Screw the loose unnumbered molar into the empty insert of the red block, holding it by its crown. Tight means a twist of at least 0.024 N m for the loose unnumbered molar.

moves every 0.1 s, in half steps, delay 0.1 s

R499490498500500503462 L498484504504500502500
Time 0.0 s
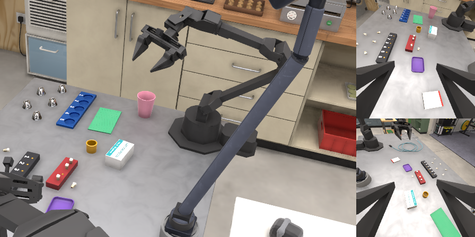C533 R496656547446557438419483556066 L440684448520559578598490483066

R494496495500498500500
R486502485498494494500
R476518471498486487500
R465532453499478478500
R456548438504474475500
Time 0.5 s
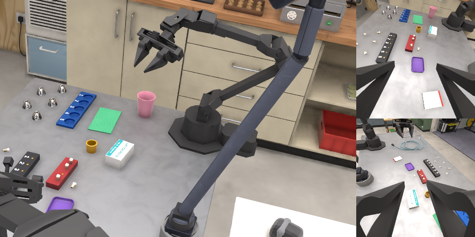C533 R494660545451559436416488553030 L440684448520559578598490483066

R447560425506472471500
R440570415511474472500
R436576413514476475500
R434578412516480481500
R433580413518484487500
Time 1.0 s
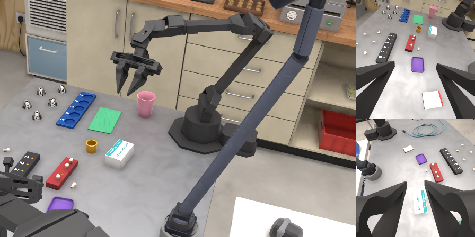C533 R484675531477571433407505537028 L440684448520559578598490483066

R431582414518488491500
R431584414519490496500
R431584414520492503500
R432586416520494507500
R434588417520496513500
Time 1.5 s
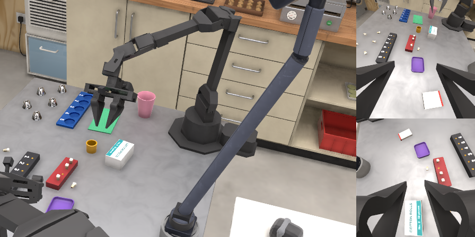C533 R472694515488581442405508531028 L440684448520559578598490483066

R436592418520496517500
R441588427518498521500
R449578435515498524500
R461562451511500522500
R476546468510500517500
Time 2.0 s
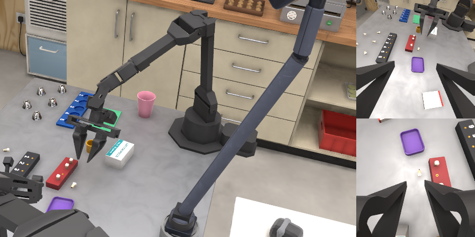C533 R462714503482587454404495529028 L440684448520559578598490483066

R486526481
R490508487
hold
R494492492
hold
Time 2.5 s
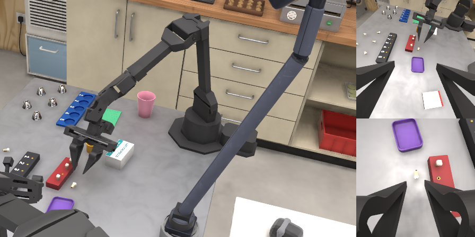C533 R461720501477588458405489529028 L440684448520559578598490483066

hold
R496490491498500504496
R491490484
R486494478496500505500
R483502470496498505500
R478506467
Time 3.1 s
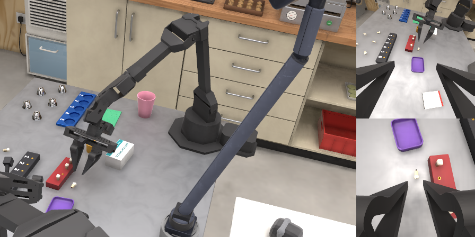C533 R460721500478588459405489529024 L440684448520559578598490483066

R481512467
R484512472
R488512477
R490508480496498505500
R491504484
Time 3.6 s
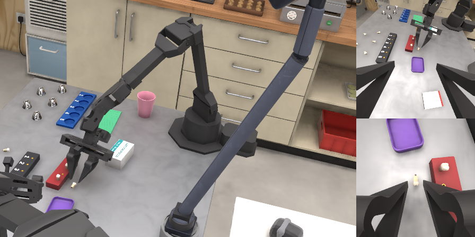C533 R459727497477588459405489529024 L440684448520559578598490483066

R492498486498498504500
hold
hold
R493486488
hold
R493486488496498505476
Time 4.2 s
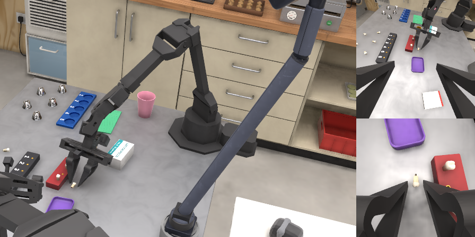C533 R458729497477588459405489528024 L440684448520559578598490483066

hold
hold
hold
R494482489
R492462489496500505500
R488440487495500506500
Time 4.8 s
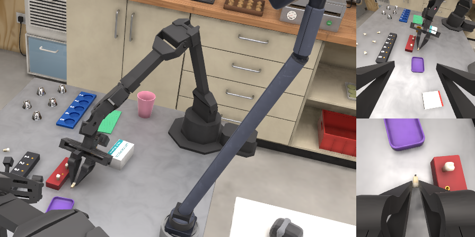C533 R458729497477588458405488528010 L440684448520559578598490483066

R488428487493502508500
R485422486
R485434486
hold
hold
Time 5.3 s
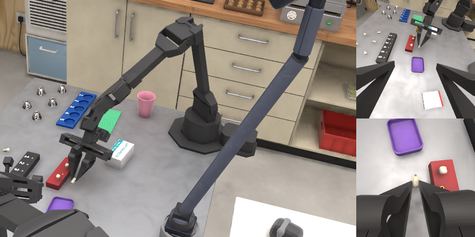C533 R458724497477588458405489529010 L440684448520559578598490483066

hold
R488444487496494515500
R485430486500486520500
R483418488510472530500
R483416488520458537500
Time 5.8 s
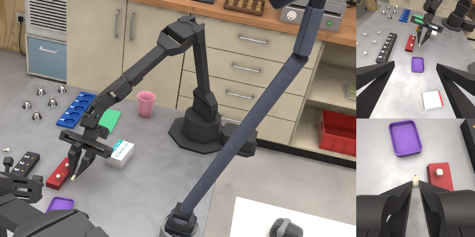C533 R458722497476588459404485525010 L440684448520559578598490483066

R480418490532448543500
R478422491539444546500
R475432493546444545500
R475442493551444545500
R474448495552446543500
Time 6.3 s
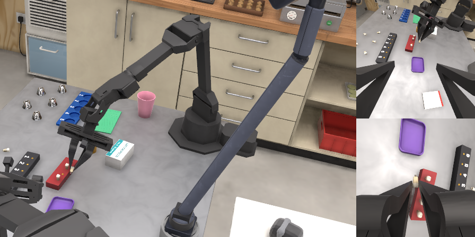C533 R456714498467591473408463486010 L440684448520559578598490483066

R474456495554448542500
R472462496555450541500
R472470496560450540500
R474472495561452539500
R477476492561454539500
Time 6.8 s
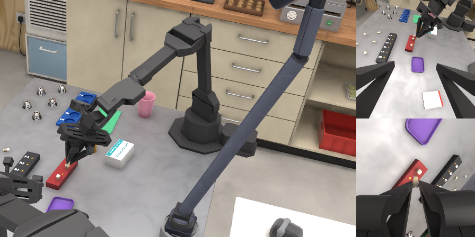C533 R452710499451587495431458441010 L440684448520559578598490483066

R480484493563454538500
R484492495565454534500
R486496495567454533500
R489500496567456533500
R494502495560460530500
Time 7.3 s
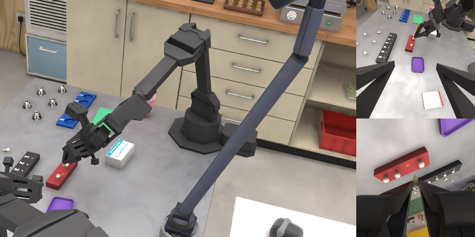C533 R449711499433573514460480410010 L440684448520559578598490483066

R497502492552466526500
R497500492540474520500
R498498494528480514500
R498494494517488510500
hold
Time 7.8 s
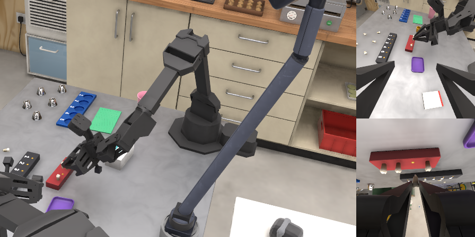C533 R448713499421558519479504402010 L440684448520559578598490483066

hold
hold
R498494497500498503500
R494500502
R494508502
R492516503
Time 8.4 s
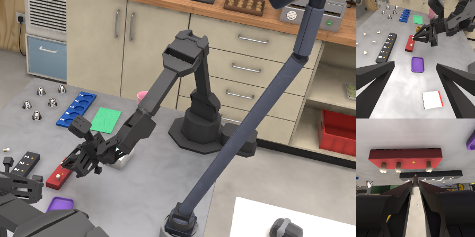C533 R448713499420556520481507402010 L440684448520559578598490483066

R492516503500500500500
R494510505
R494502505
hold
hold
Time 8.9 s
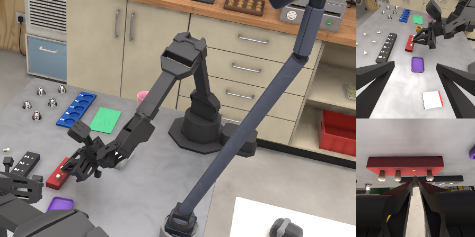C533 R448717499420557519481507402010 L440684448520559578598490483066

hold
R493492500501500504500
hold
hold
R494488499501500504500
hold
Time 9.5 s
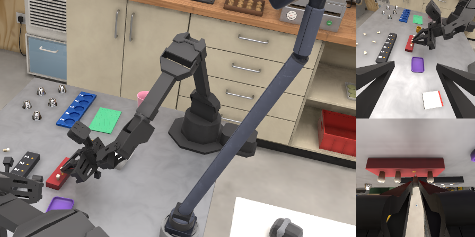C533 R448718499420557520482508402010 L440684448520559578598490483066

hold
R495490496
R498492497498502501500
R496494495
R496494495498500501500
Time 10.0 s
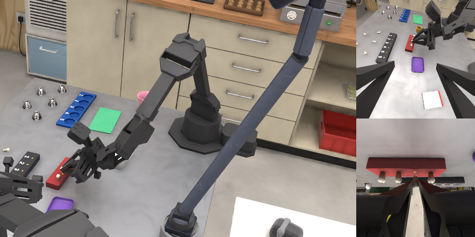C533 R447718499420556520482509402010 L440684448520559578598490483066

R495492494
R497492492
hold
R495490494497500502500
hold
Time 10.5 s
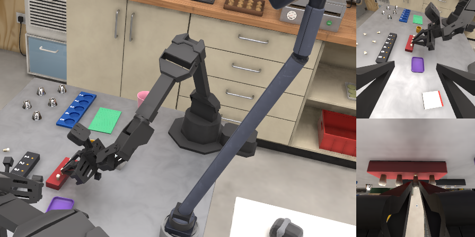C533 R448720500420557521481510402010 L440684448520559578598490483066

hold
R495488494497500502511
hold
hold
hold
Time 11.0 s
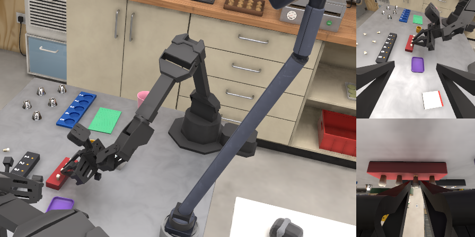C533 R448720500420557521481510402019 L440684448520559578598490483066

R494476492495500504500
R492456489495500506500
R490442487493500508500
R489432488
R489428488496496505500
R488436491506492501500
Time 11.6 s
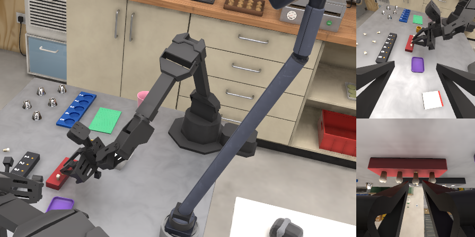C533 R448717500420556521481510402021 L440684448520559578598490483066

R488444494521484494500
R486448498536476485500
R486448501549468479500
R487446502556462471500
R487446502558456467500
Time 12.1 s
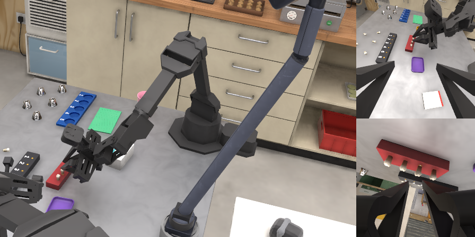C533 R447714500424560524501538407021 L440684448520559578598490483066

R488448501558454464500
R487452500555450464500
R488458501553448461500
R488466501552444456500
R488476504551442455500
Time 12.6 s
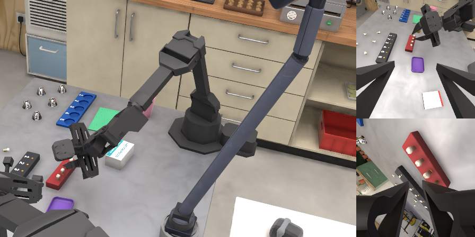C533 R447712501435570528547567442021 L440684448520559578598490483066

R490480503548438454500
R490484503545436454500
R491486502541432452500
R488484501537430453500
R488484501533428453500
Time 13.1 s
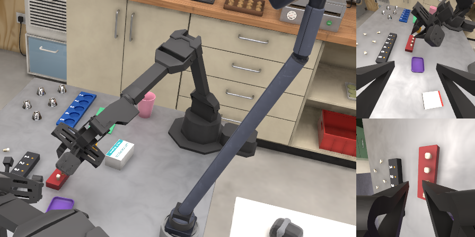C533 R447712502449581528584554498021 L440684448520559578598490483066

R488484501529426456500
R491486502527422455500
R493486500524418455500
R492488499519416456500
R490488500515414456500
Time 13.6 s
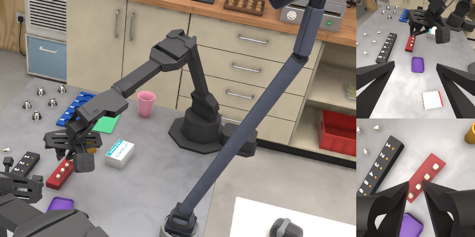C533 R447712503464590523581518556021 L440684448520559578598490483066

R490490500509412458500
R490490500506408461500
R492492499503406463500
R492492496498404464500
R492492496495410469500
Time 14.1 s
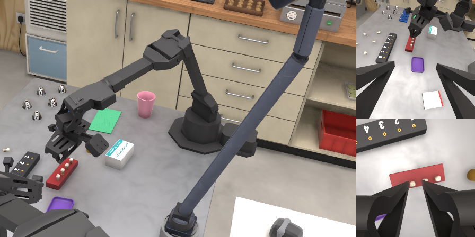C533 R447714503482597514530492595021 L440684448520559578598490483066

R492492496491420474500
R493490498491436482500
R492488496490454487500
R492484496492470493500
hold
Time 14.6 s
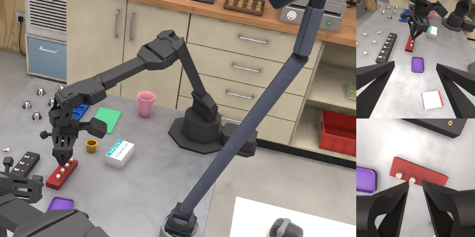C533 R448716503495600505479494598021 L440684448520559578598490483066

hold
R489482496
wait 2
R487486492
R487490490495500504500
R492502489
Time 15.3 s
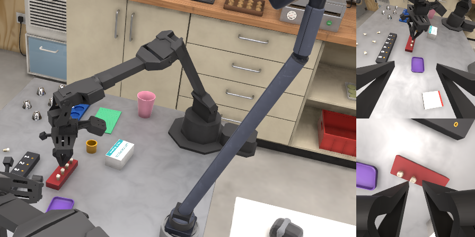C533 R448716503497600504475495597021 L440684448520559578598490483066

R497512492496500501500
R498516494
R500518497
R500512497
R498506497
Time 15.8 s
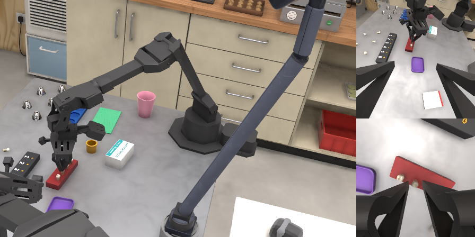C533 R448720502497600503475496597021 L440684448520559578598490483066

hold
hold
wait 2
R496484495497498502487
R494478495495498504500
R494476495
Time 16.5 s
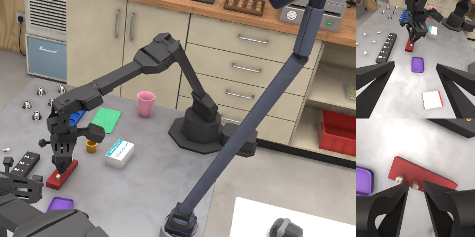C533 R448722502497600503475496597020 L440684448520559578598490483066

R492476496496506505500
R492476496495544506500
R492476496493588508497
R492478496492622509497
R492478496492636509497
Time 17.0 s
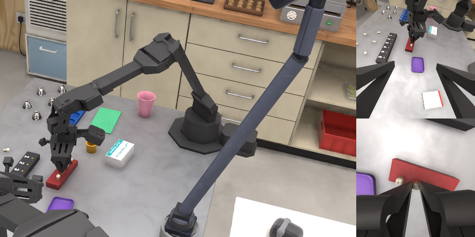C533 R448722502497600503494497600010 L440684448520559578598490483066

R492478496492638509497
R492478496490640507497
R492480496490640507497
R492480496490640507497
R492480496490640507500
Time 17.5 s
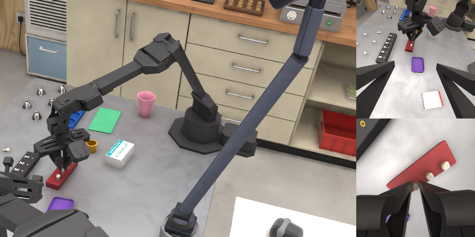C533 R448722502497600503580500560010 L440684448520559578598490483066

R494480495490640507500
R494480495490640507500
R494480495490640507500
R494480495490640507500
R494480495490640507500
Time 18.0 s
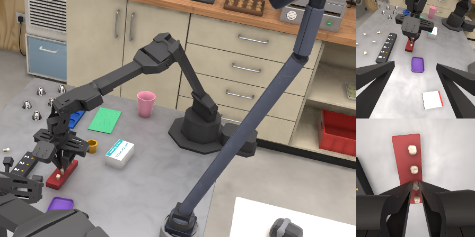C533 R448722502497600503594504465010 L440684448520559578598490483066

R494480495490640507497
R494480495490638507497
R494478495490638507497
R494478495490638507497
R492478493490640507497
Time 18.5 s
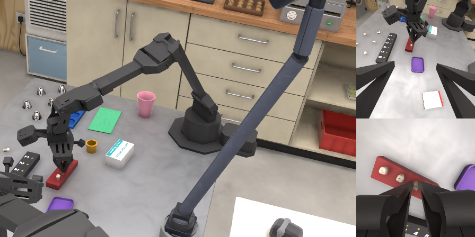C533 R448722502497600503521504402010 L440684448520559578598490483066

R492478493490640507497
R492478493490640507497
R492478493492640509497
R492480493492640509497
R494478495492640509497
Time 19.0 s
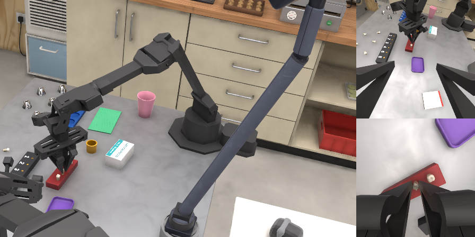C533 R448722502497600503429500430010 L440684448520559578598490483066

R494478495492640509500
R492478496492638509500
R491478494492638509500
R491478494492634509500
R491478494492608509500
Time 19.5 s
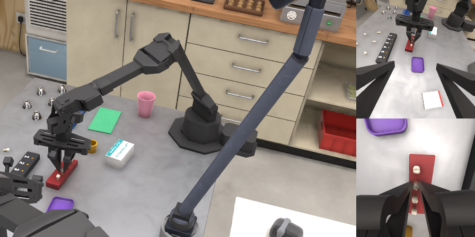C533 R448722502497600503403497522010 L440684448520559578598490483066

R492478496493576508510
R492478496495542506508
hold
hold
R494478495496496505500
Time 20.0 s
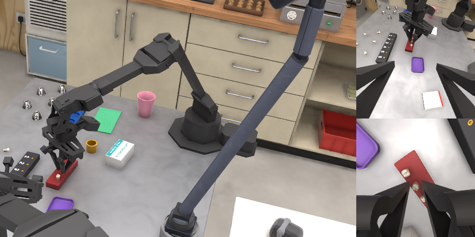C533 R448722502497600503427496569018 L440684448520559578598490483066

R494478495498458504500
R494476495500414503500
R495476496501380502500
R495476496503366500500
R495476496503362500500
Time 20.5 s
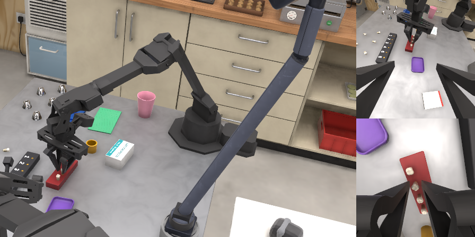C533 R447722502497600503407496538018 L440684448520559578598490483066

R494476495501362502500
R491476494501362502500
R491476494501362502500
R492476496501364502500
R492476496501362502500
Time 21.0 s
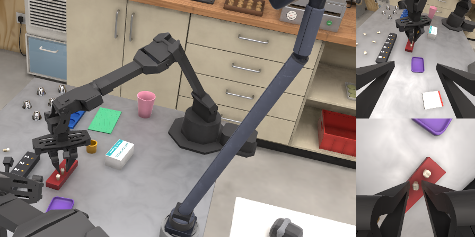C533 R448722502497600503418500443018 L440684448520559578598490483066

R491476494501362502500
R492476496501362502500
R492476496501362502500
R491476494501364502500
R491476494501364502500
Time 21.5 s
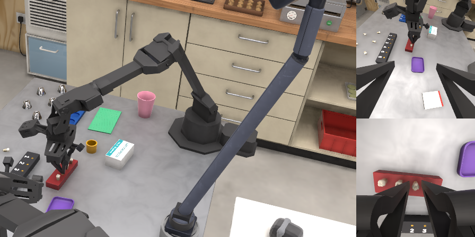C533 R448722502497600503504503400018 L440684448520559578598490483066

R491476494502364503500
R491476494502362503500
R491476494502362503500
R492476493501362502500
R492476493501362502500
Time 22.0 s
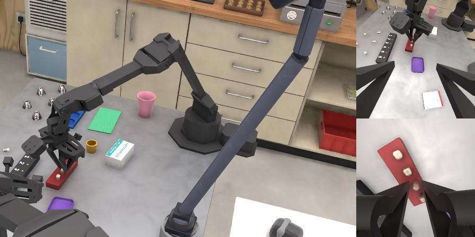C533 R448722502497600503585504448018 L440684448520559578598490482066

R492476493501362502500
R492476493501362502500
R492476493501362502500
R492476493501362502500
R492476493501362502500
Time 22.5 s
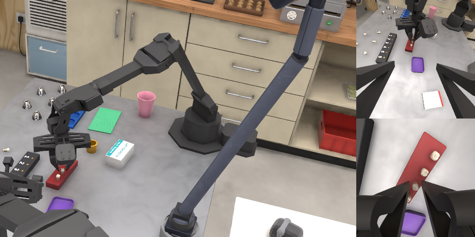C533 R448722502497600503590501543018 L440684448520559578598490482066

R492476493501362502500
R492476493501362502500
R492476493501362502500
R492476493501362502500
R492476493501370502500
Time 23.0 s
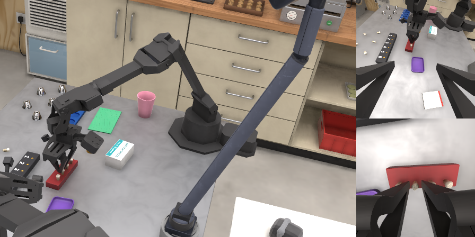C533 R448722502497600503513497599018 L440684448520559578598490482066

R492476493500406503500
hold
hold
hold
R492476493496498505490
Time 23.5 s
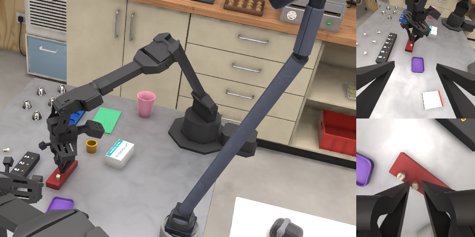C533 R448722502497600503455496589018 L440684448520559578598490482066

hold
hold
R492476493496498505497
hold
R492476493496498505497
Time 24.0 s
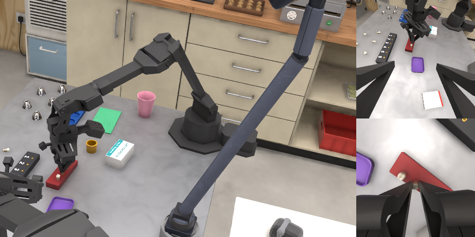C533 R448722502497600503454496589010 L440684448520559578598490482066

R492478493495524506500
R491478494493568508500
R491478494490610507500
R492478496490634507500
R492478496490642507500
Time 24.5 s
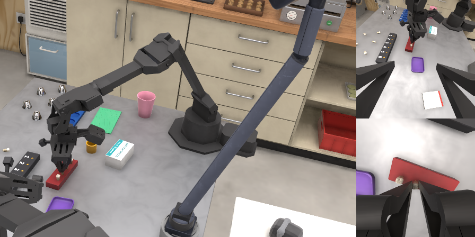C533 R448722502497600503492497600010 L440684448520559578598490482066

R492478496490644507500
R492478496490644507500
R492478496490646507500
R492478496490646507500
R492478496490646507500
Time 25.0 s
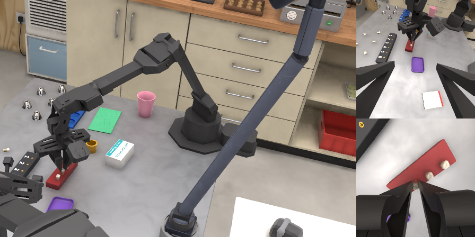C533 R448722502497600503581500558010 L440684448520559578598490482066

R492478496490644507500
R492480496490644507500
R492480496490646507500
R492480496490646507500
R492480496490646507500
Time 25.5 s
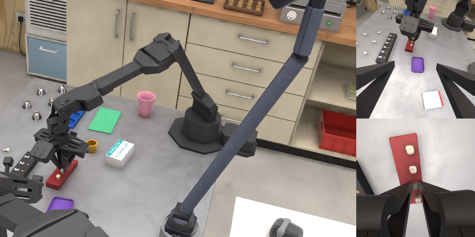C533 R448722502497600503591504459010 L440684448520559578598490482066

R494480495490644507500
R494478495490646507500
R494478495490646507500
R494480495490646507500
R494480495490644507500
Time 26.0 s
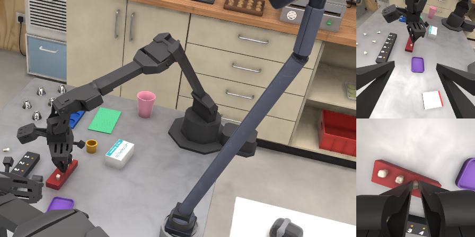C533 R448722502497600503510503401010 L440684448520559578598490482066

R494480495490644507500
R494478495490644507500
R494478495490644507500
R494478495490644507500
R494478495490646507500
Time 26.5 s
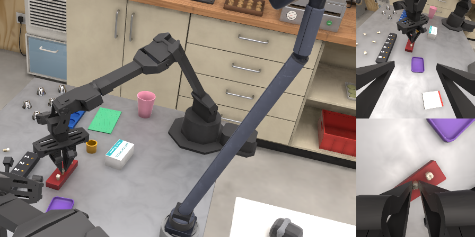C533 R448722502497600503420500440010 L440684448520559578598490482066

R494478495490646507500
R494478495490644507500
R494478495490644507500
R494478495490628507500
R494478495493596508500
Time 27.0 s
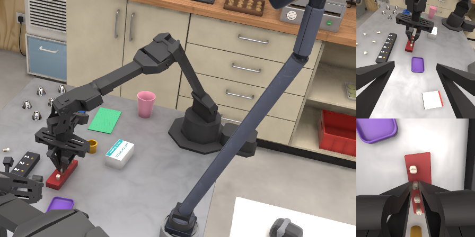C533 R448722502497600503408496538010 L440684448520559578598490482066

R492478493493560508509
R492478493495530506500
R494478495
hold
R495478496498478504500
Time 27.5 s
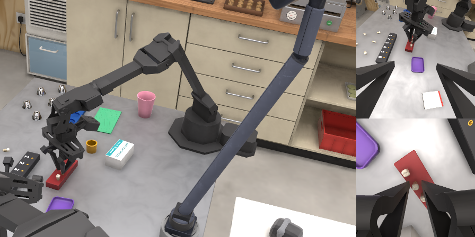C533 R447722502497600503427496568019 L440684448520559578598490482066

R495478496500436503500
R495476496501394502500
R495476496501372502500
R494476495501364502500
R494476495501362502500
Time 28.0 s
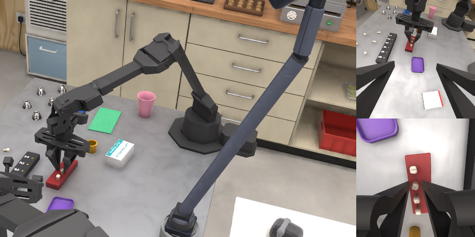C533 R448722502497600503402497517019 L440684448520559578598490482066

R494476495501362502500
R494476495501362502500
R495476496502362503500
R493476498502362503500
R493476498502362503500
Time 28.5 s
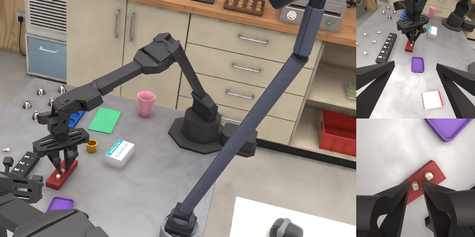C533 R448722502497600503432500427019 L440684448520559578598490482066

R493476498504362502500
R495476496503362500500
R495476496503362500500
R494476495501362502500
R492476493501362502500
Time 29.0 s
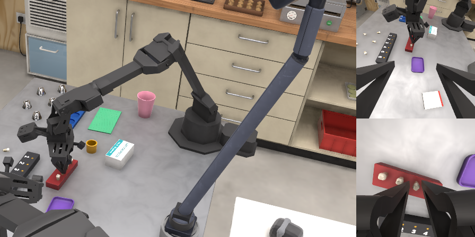C533 R448722502497600503524504403019 L440684448520559578598490482066

R492476493501362502500
R492476493501362502500
R492476493501362502500
R492476493501362502500
R491476494501362502500
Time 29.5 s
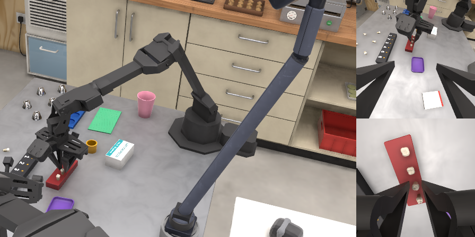C533 R448722502497600503594503467019 L440684448520559578598490482066

R491476494501364502500
R491476494501362502500
R491476494501362502500
R492476493501362502500
R492476493501364502500
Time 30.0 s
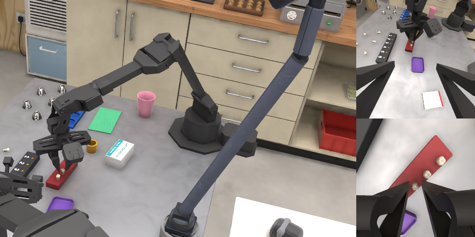C533 R448722502498600503579500561019 L440684448520559578598490482066

R492476493501362502500
R492476493501362502500
R492476493501362502500
R492476493501362502500
R492476493500384503500
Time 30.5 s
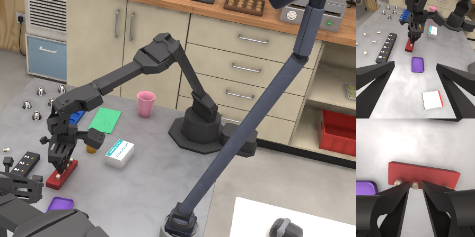C533 R448722502498600503492497600019 L440684448520559578598490482066

R492476493498428504500
hold
R492476493496490505500
hold
R492476493496498505489
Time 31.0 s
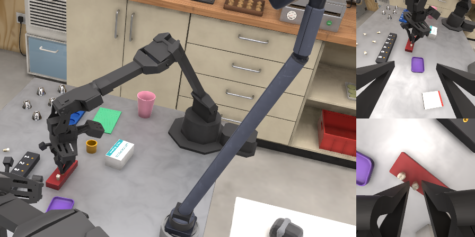C533 R448722502497600503453496588019 L440684448520559578598490482066

hold
hold
hold
R492476493495522506500
R492476493493562508497
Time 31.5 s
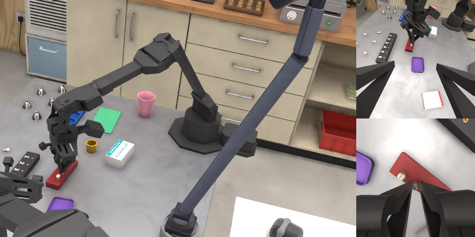C533 R448722502497600503453496588010 L440684448520559578598490482066

R492476493493602508500
R492478493492624509500
R492478493492634509500
R491478494490636507500
R491478494490634507500
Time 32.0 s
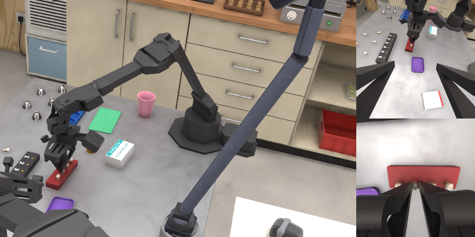C533 R448722502497600503526498596009 L440684448520559578598490482066

R491478494490634507500
R491478494490636507500
R491478494490636507500
R491478494490636507500
R491478494490638507500
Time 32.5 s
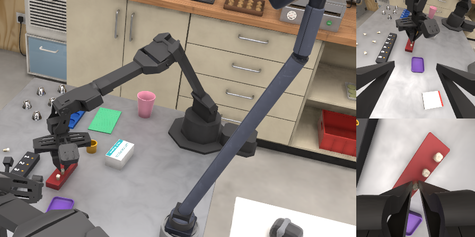C533 R448722502497600503594502533009 L440684448520559578598490482066

R492478496490636507500
R492478496490636507500
R492478496490636507500
R492478496490636507500
R492478496490636507500
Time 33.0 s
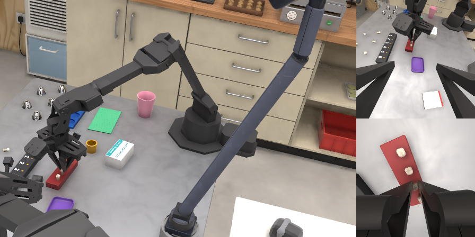C533 R448722502497600503580504441009 L440684448520559578598490482066

R492478496490638507500
R492478496490638507500
R492478496490636507500
R492478496490636507500
R492478496490636507500
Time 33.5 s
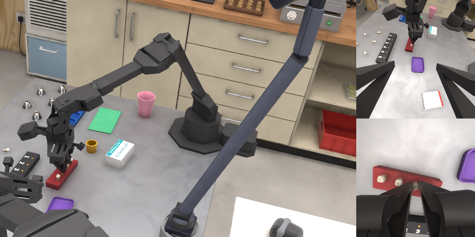C533 R448722502497600503496503400009 L440684448520559578598490482066

R492478496490638507500
R492478496490636507500
R492478496490636507500
R492478496490636507500
R494478495490636507500
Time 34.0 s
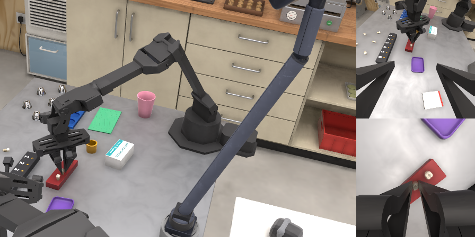C533 R448722502497600503415499447009 L440684448520559578598490482066

R494478495490636507500
R494478495490636507500
R494478495490636507500
R494478495490620507500
R494478495493590508500
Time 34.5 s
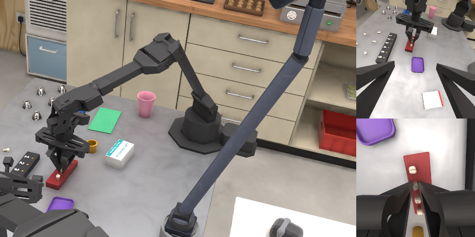C533 R448722502497600503409496541009 L440684448520559578598490482066

R494478495495556506509
R494478495495530506500
hold
R494478495
R495478496498478504500
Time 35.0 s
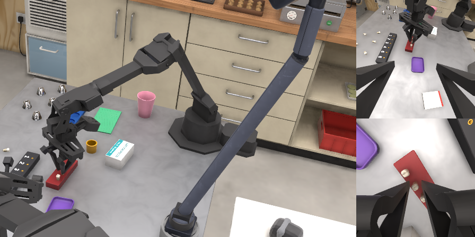C533 R447722502497600503427496568018 L440684448520559578598490482066

R495476496500434503500
R495476496501392502500
R495476496503368500500
R495476496503362500500
R494476495501362502500
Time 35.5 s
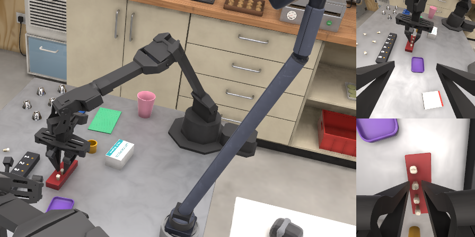C533 R448722502497600503401497516018 L440684448520559578598490482066

R492476493501360502500
R492476493501360502500
R492476493501360502500
R492476493501360502500
R492476493501360502500
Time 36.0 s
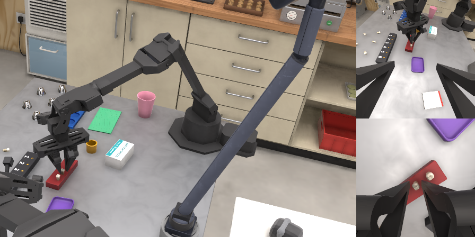C533 R448722502497600503433501426018 L440684448520559578598490482066

R492476493501360502500
R492476493501360502500
R492476493501360502500
R492476493501358502500
R491476494501358502500
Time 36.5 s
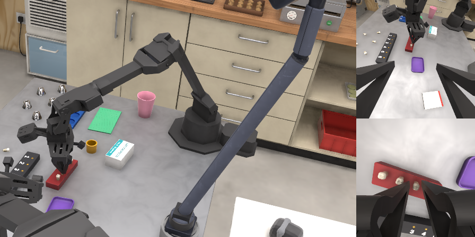C533 R448722502497600503527504404018 L440684448520559578598490482066

R491476494501360502500
R491476494501360502500
R491476494502360503500
R491476494502358503500
R492476493502360503500
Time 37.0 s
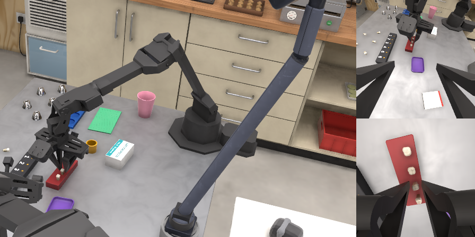C533 R448722502497600503596503472018 L440684448520559578598490482066

R492476493501358502500
R494476492501358502500
R494476492501358502500
R494476492501360502500
R494474492501360502500
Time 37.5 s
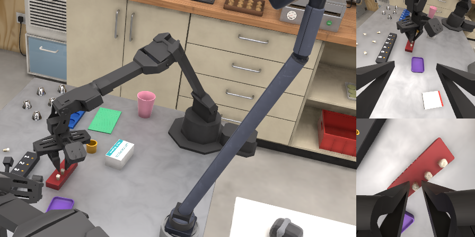C533 R448722502497600503574500567018 L440684448520559578598490482066

R494474492501360502500
R494476492501358502500
R494476492500384503500
R494476492498426504500
hold
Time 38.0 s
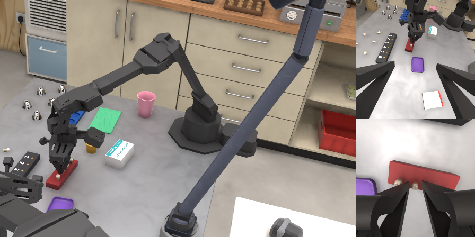C533 R448722502497600503490497599018 L440684448520559578598490482066

hold
R495476494495498504500
R498476494495502504489
R498474494
R496474495
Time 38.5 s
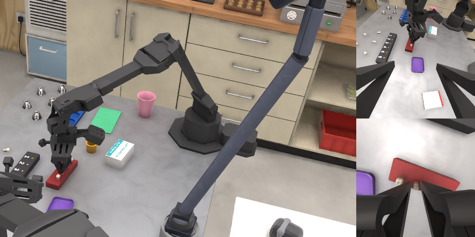C533 R448722502497600503482497598010 L440684448520559578598490482066

hold
R496472495495508504500
R496474495494546505497
R496474495492588506500
R495476494492622506500
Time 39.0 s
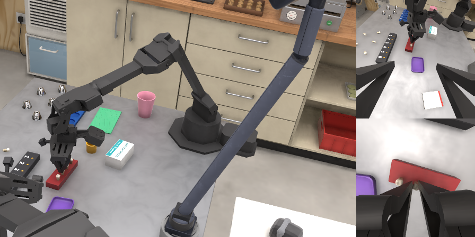C533 R448722502497600502495497600009 L440684448520559578598490482066

R495476494492634506500
R495478494492638506500
R495478494490638507500
R495478494490638507500
R495478494490638507500
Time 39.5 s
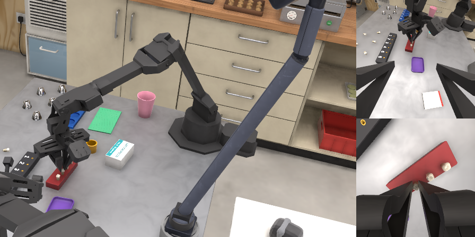C533 R448722502497600503579501562009 L440684448520559578598490482066

R495478494490638507500
R495478494490638507500
R495478494490638507500
R495478494490638507500
R494478492490638507500
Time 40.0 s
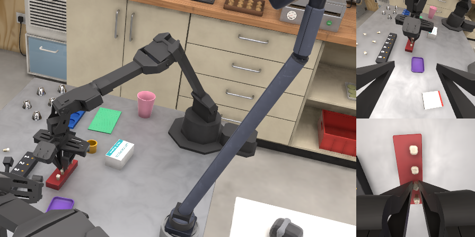C533 R448722502497600503595503468009 L440684448520559578598490482066

R494478492490640507500
R494478492490638507500
R494478492490638507500
R495478494490638507500
R495478494490638507500
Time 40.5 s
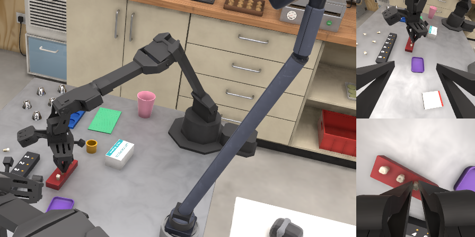C533 R448722502497600503524503403009 L440684448520559578598490482066

R494478495490638507500
R492478493490638507500
R492478493490638507500
R494478495490636507500
R494478495492628506500
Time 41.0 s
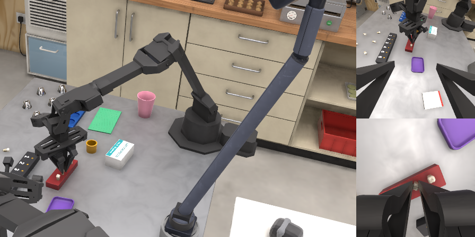C533 R448722502498600502432500427009 L440684448520559578598490482066

R494478495492616506500
R494478495492600506500
R494478495492588506500
R494478495495574506500
R494478495495562506500
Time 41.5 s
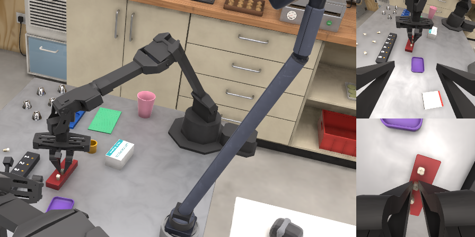C533 R448722502498600502400498494009 L440684448520559578598490482066

R494478495495550506500
R494478495495540506500
R494478495496528505500
R495478496
hold
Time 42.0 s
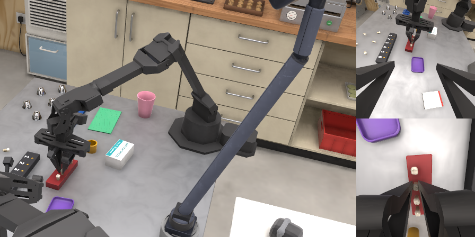C533 R448722502497600502403497525009 L440684448520559578598490482066

hold
hold
R495478496
R495478496496514505500
R495478496496526505500
R495478496496536505500
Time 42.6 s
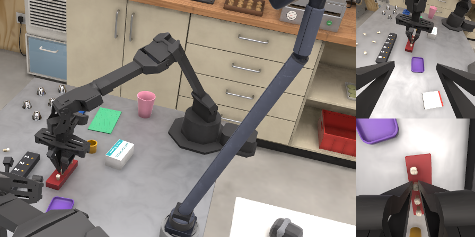C533 R448722502497600502404497529009 L440684448520559578598490482066

R495480496496536505500
R495480496496528505500
hold
R496480498
hold
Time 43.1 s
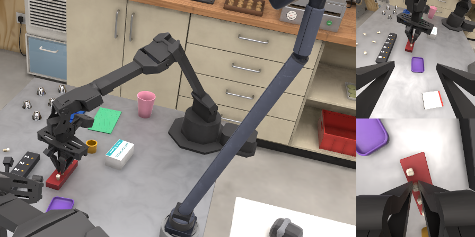C533 R447722501497600502412496547009 L440684448520559578598490482066

R496480498497502502511
hold
hold
hold
R493474498
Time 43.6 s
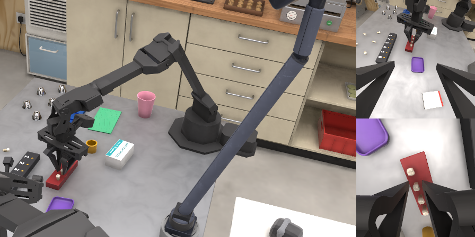C533 R448722502497600502412497547020 L440684448520559578598490482066

R489454496494500509500
R487428492491500512500
R489400496487498520500
R496380501480498527500
R506378508475496533500
R515390514470496537520
R522406519470496540500
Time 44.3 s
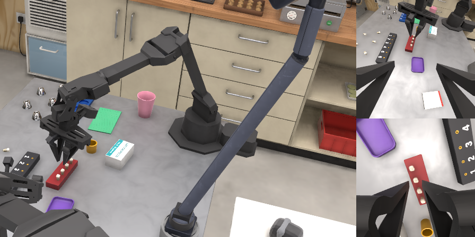C533 R448711502489599496412492547020 L440684448520559578598490482066

R525418524468498541500
R527432527470498540500
R527444527472498536500
R524454522477498529500
R518462517482500523500
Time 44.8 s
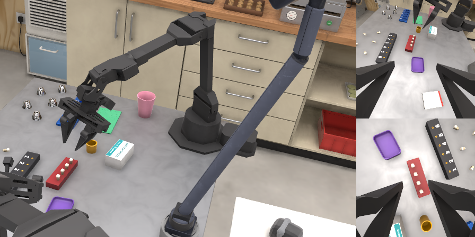C533 R454701505467592479414480547040 L440684448520559578598490482066

R508468511486500515500
R502472506
R498474504493500508500
hold
hold
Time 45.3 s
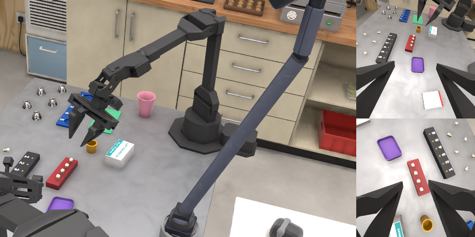C533 R457699507461588473415477548040 L440684448520559578598490482066

hold
hold
hold
hold
hold
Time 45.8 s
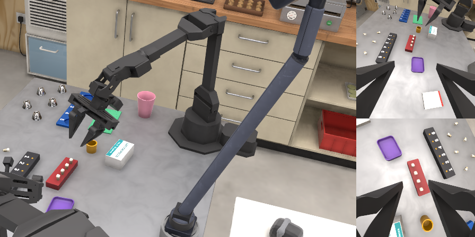C533 R457699507460588472415477548040 L440684448520559578598490482066

hold
hold
hold
hold
hold
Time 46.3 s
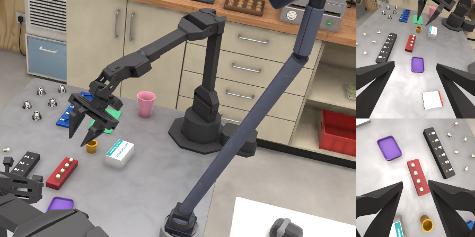C533 R457699507460588472415477548040 L440684448520559578598490482066

done
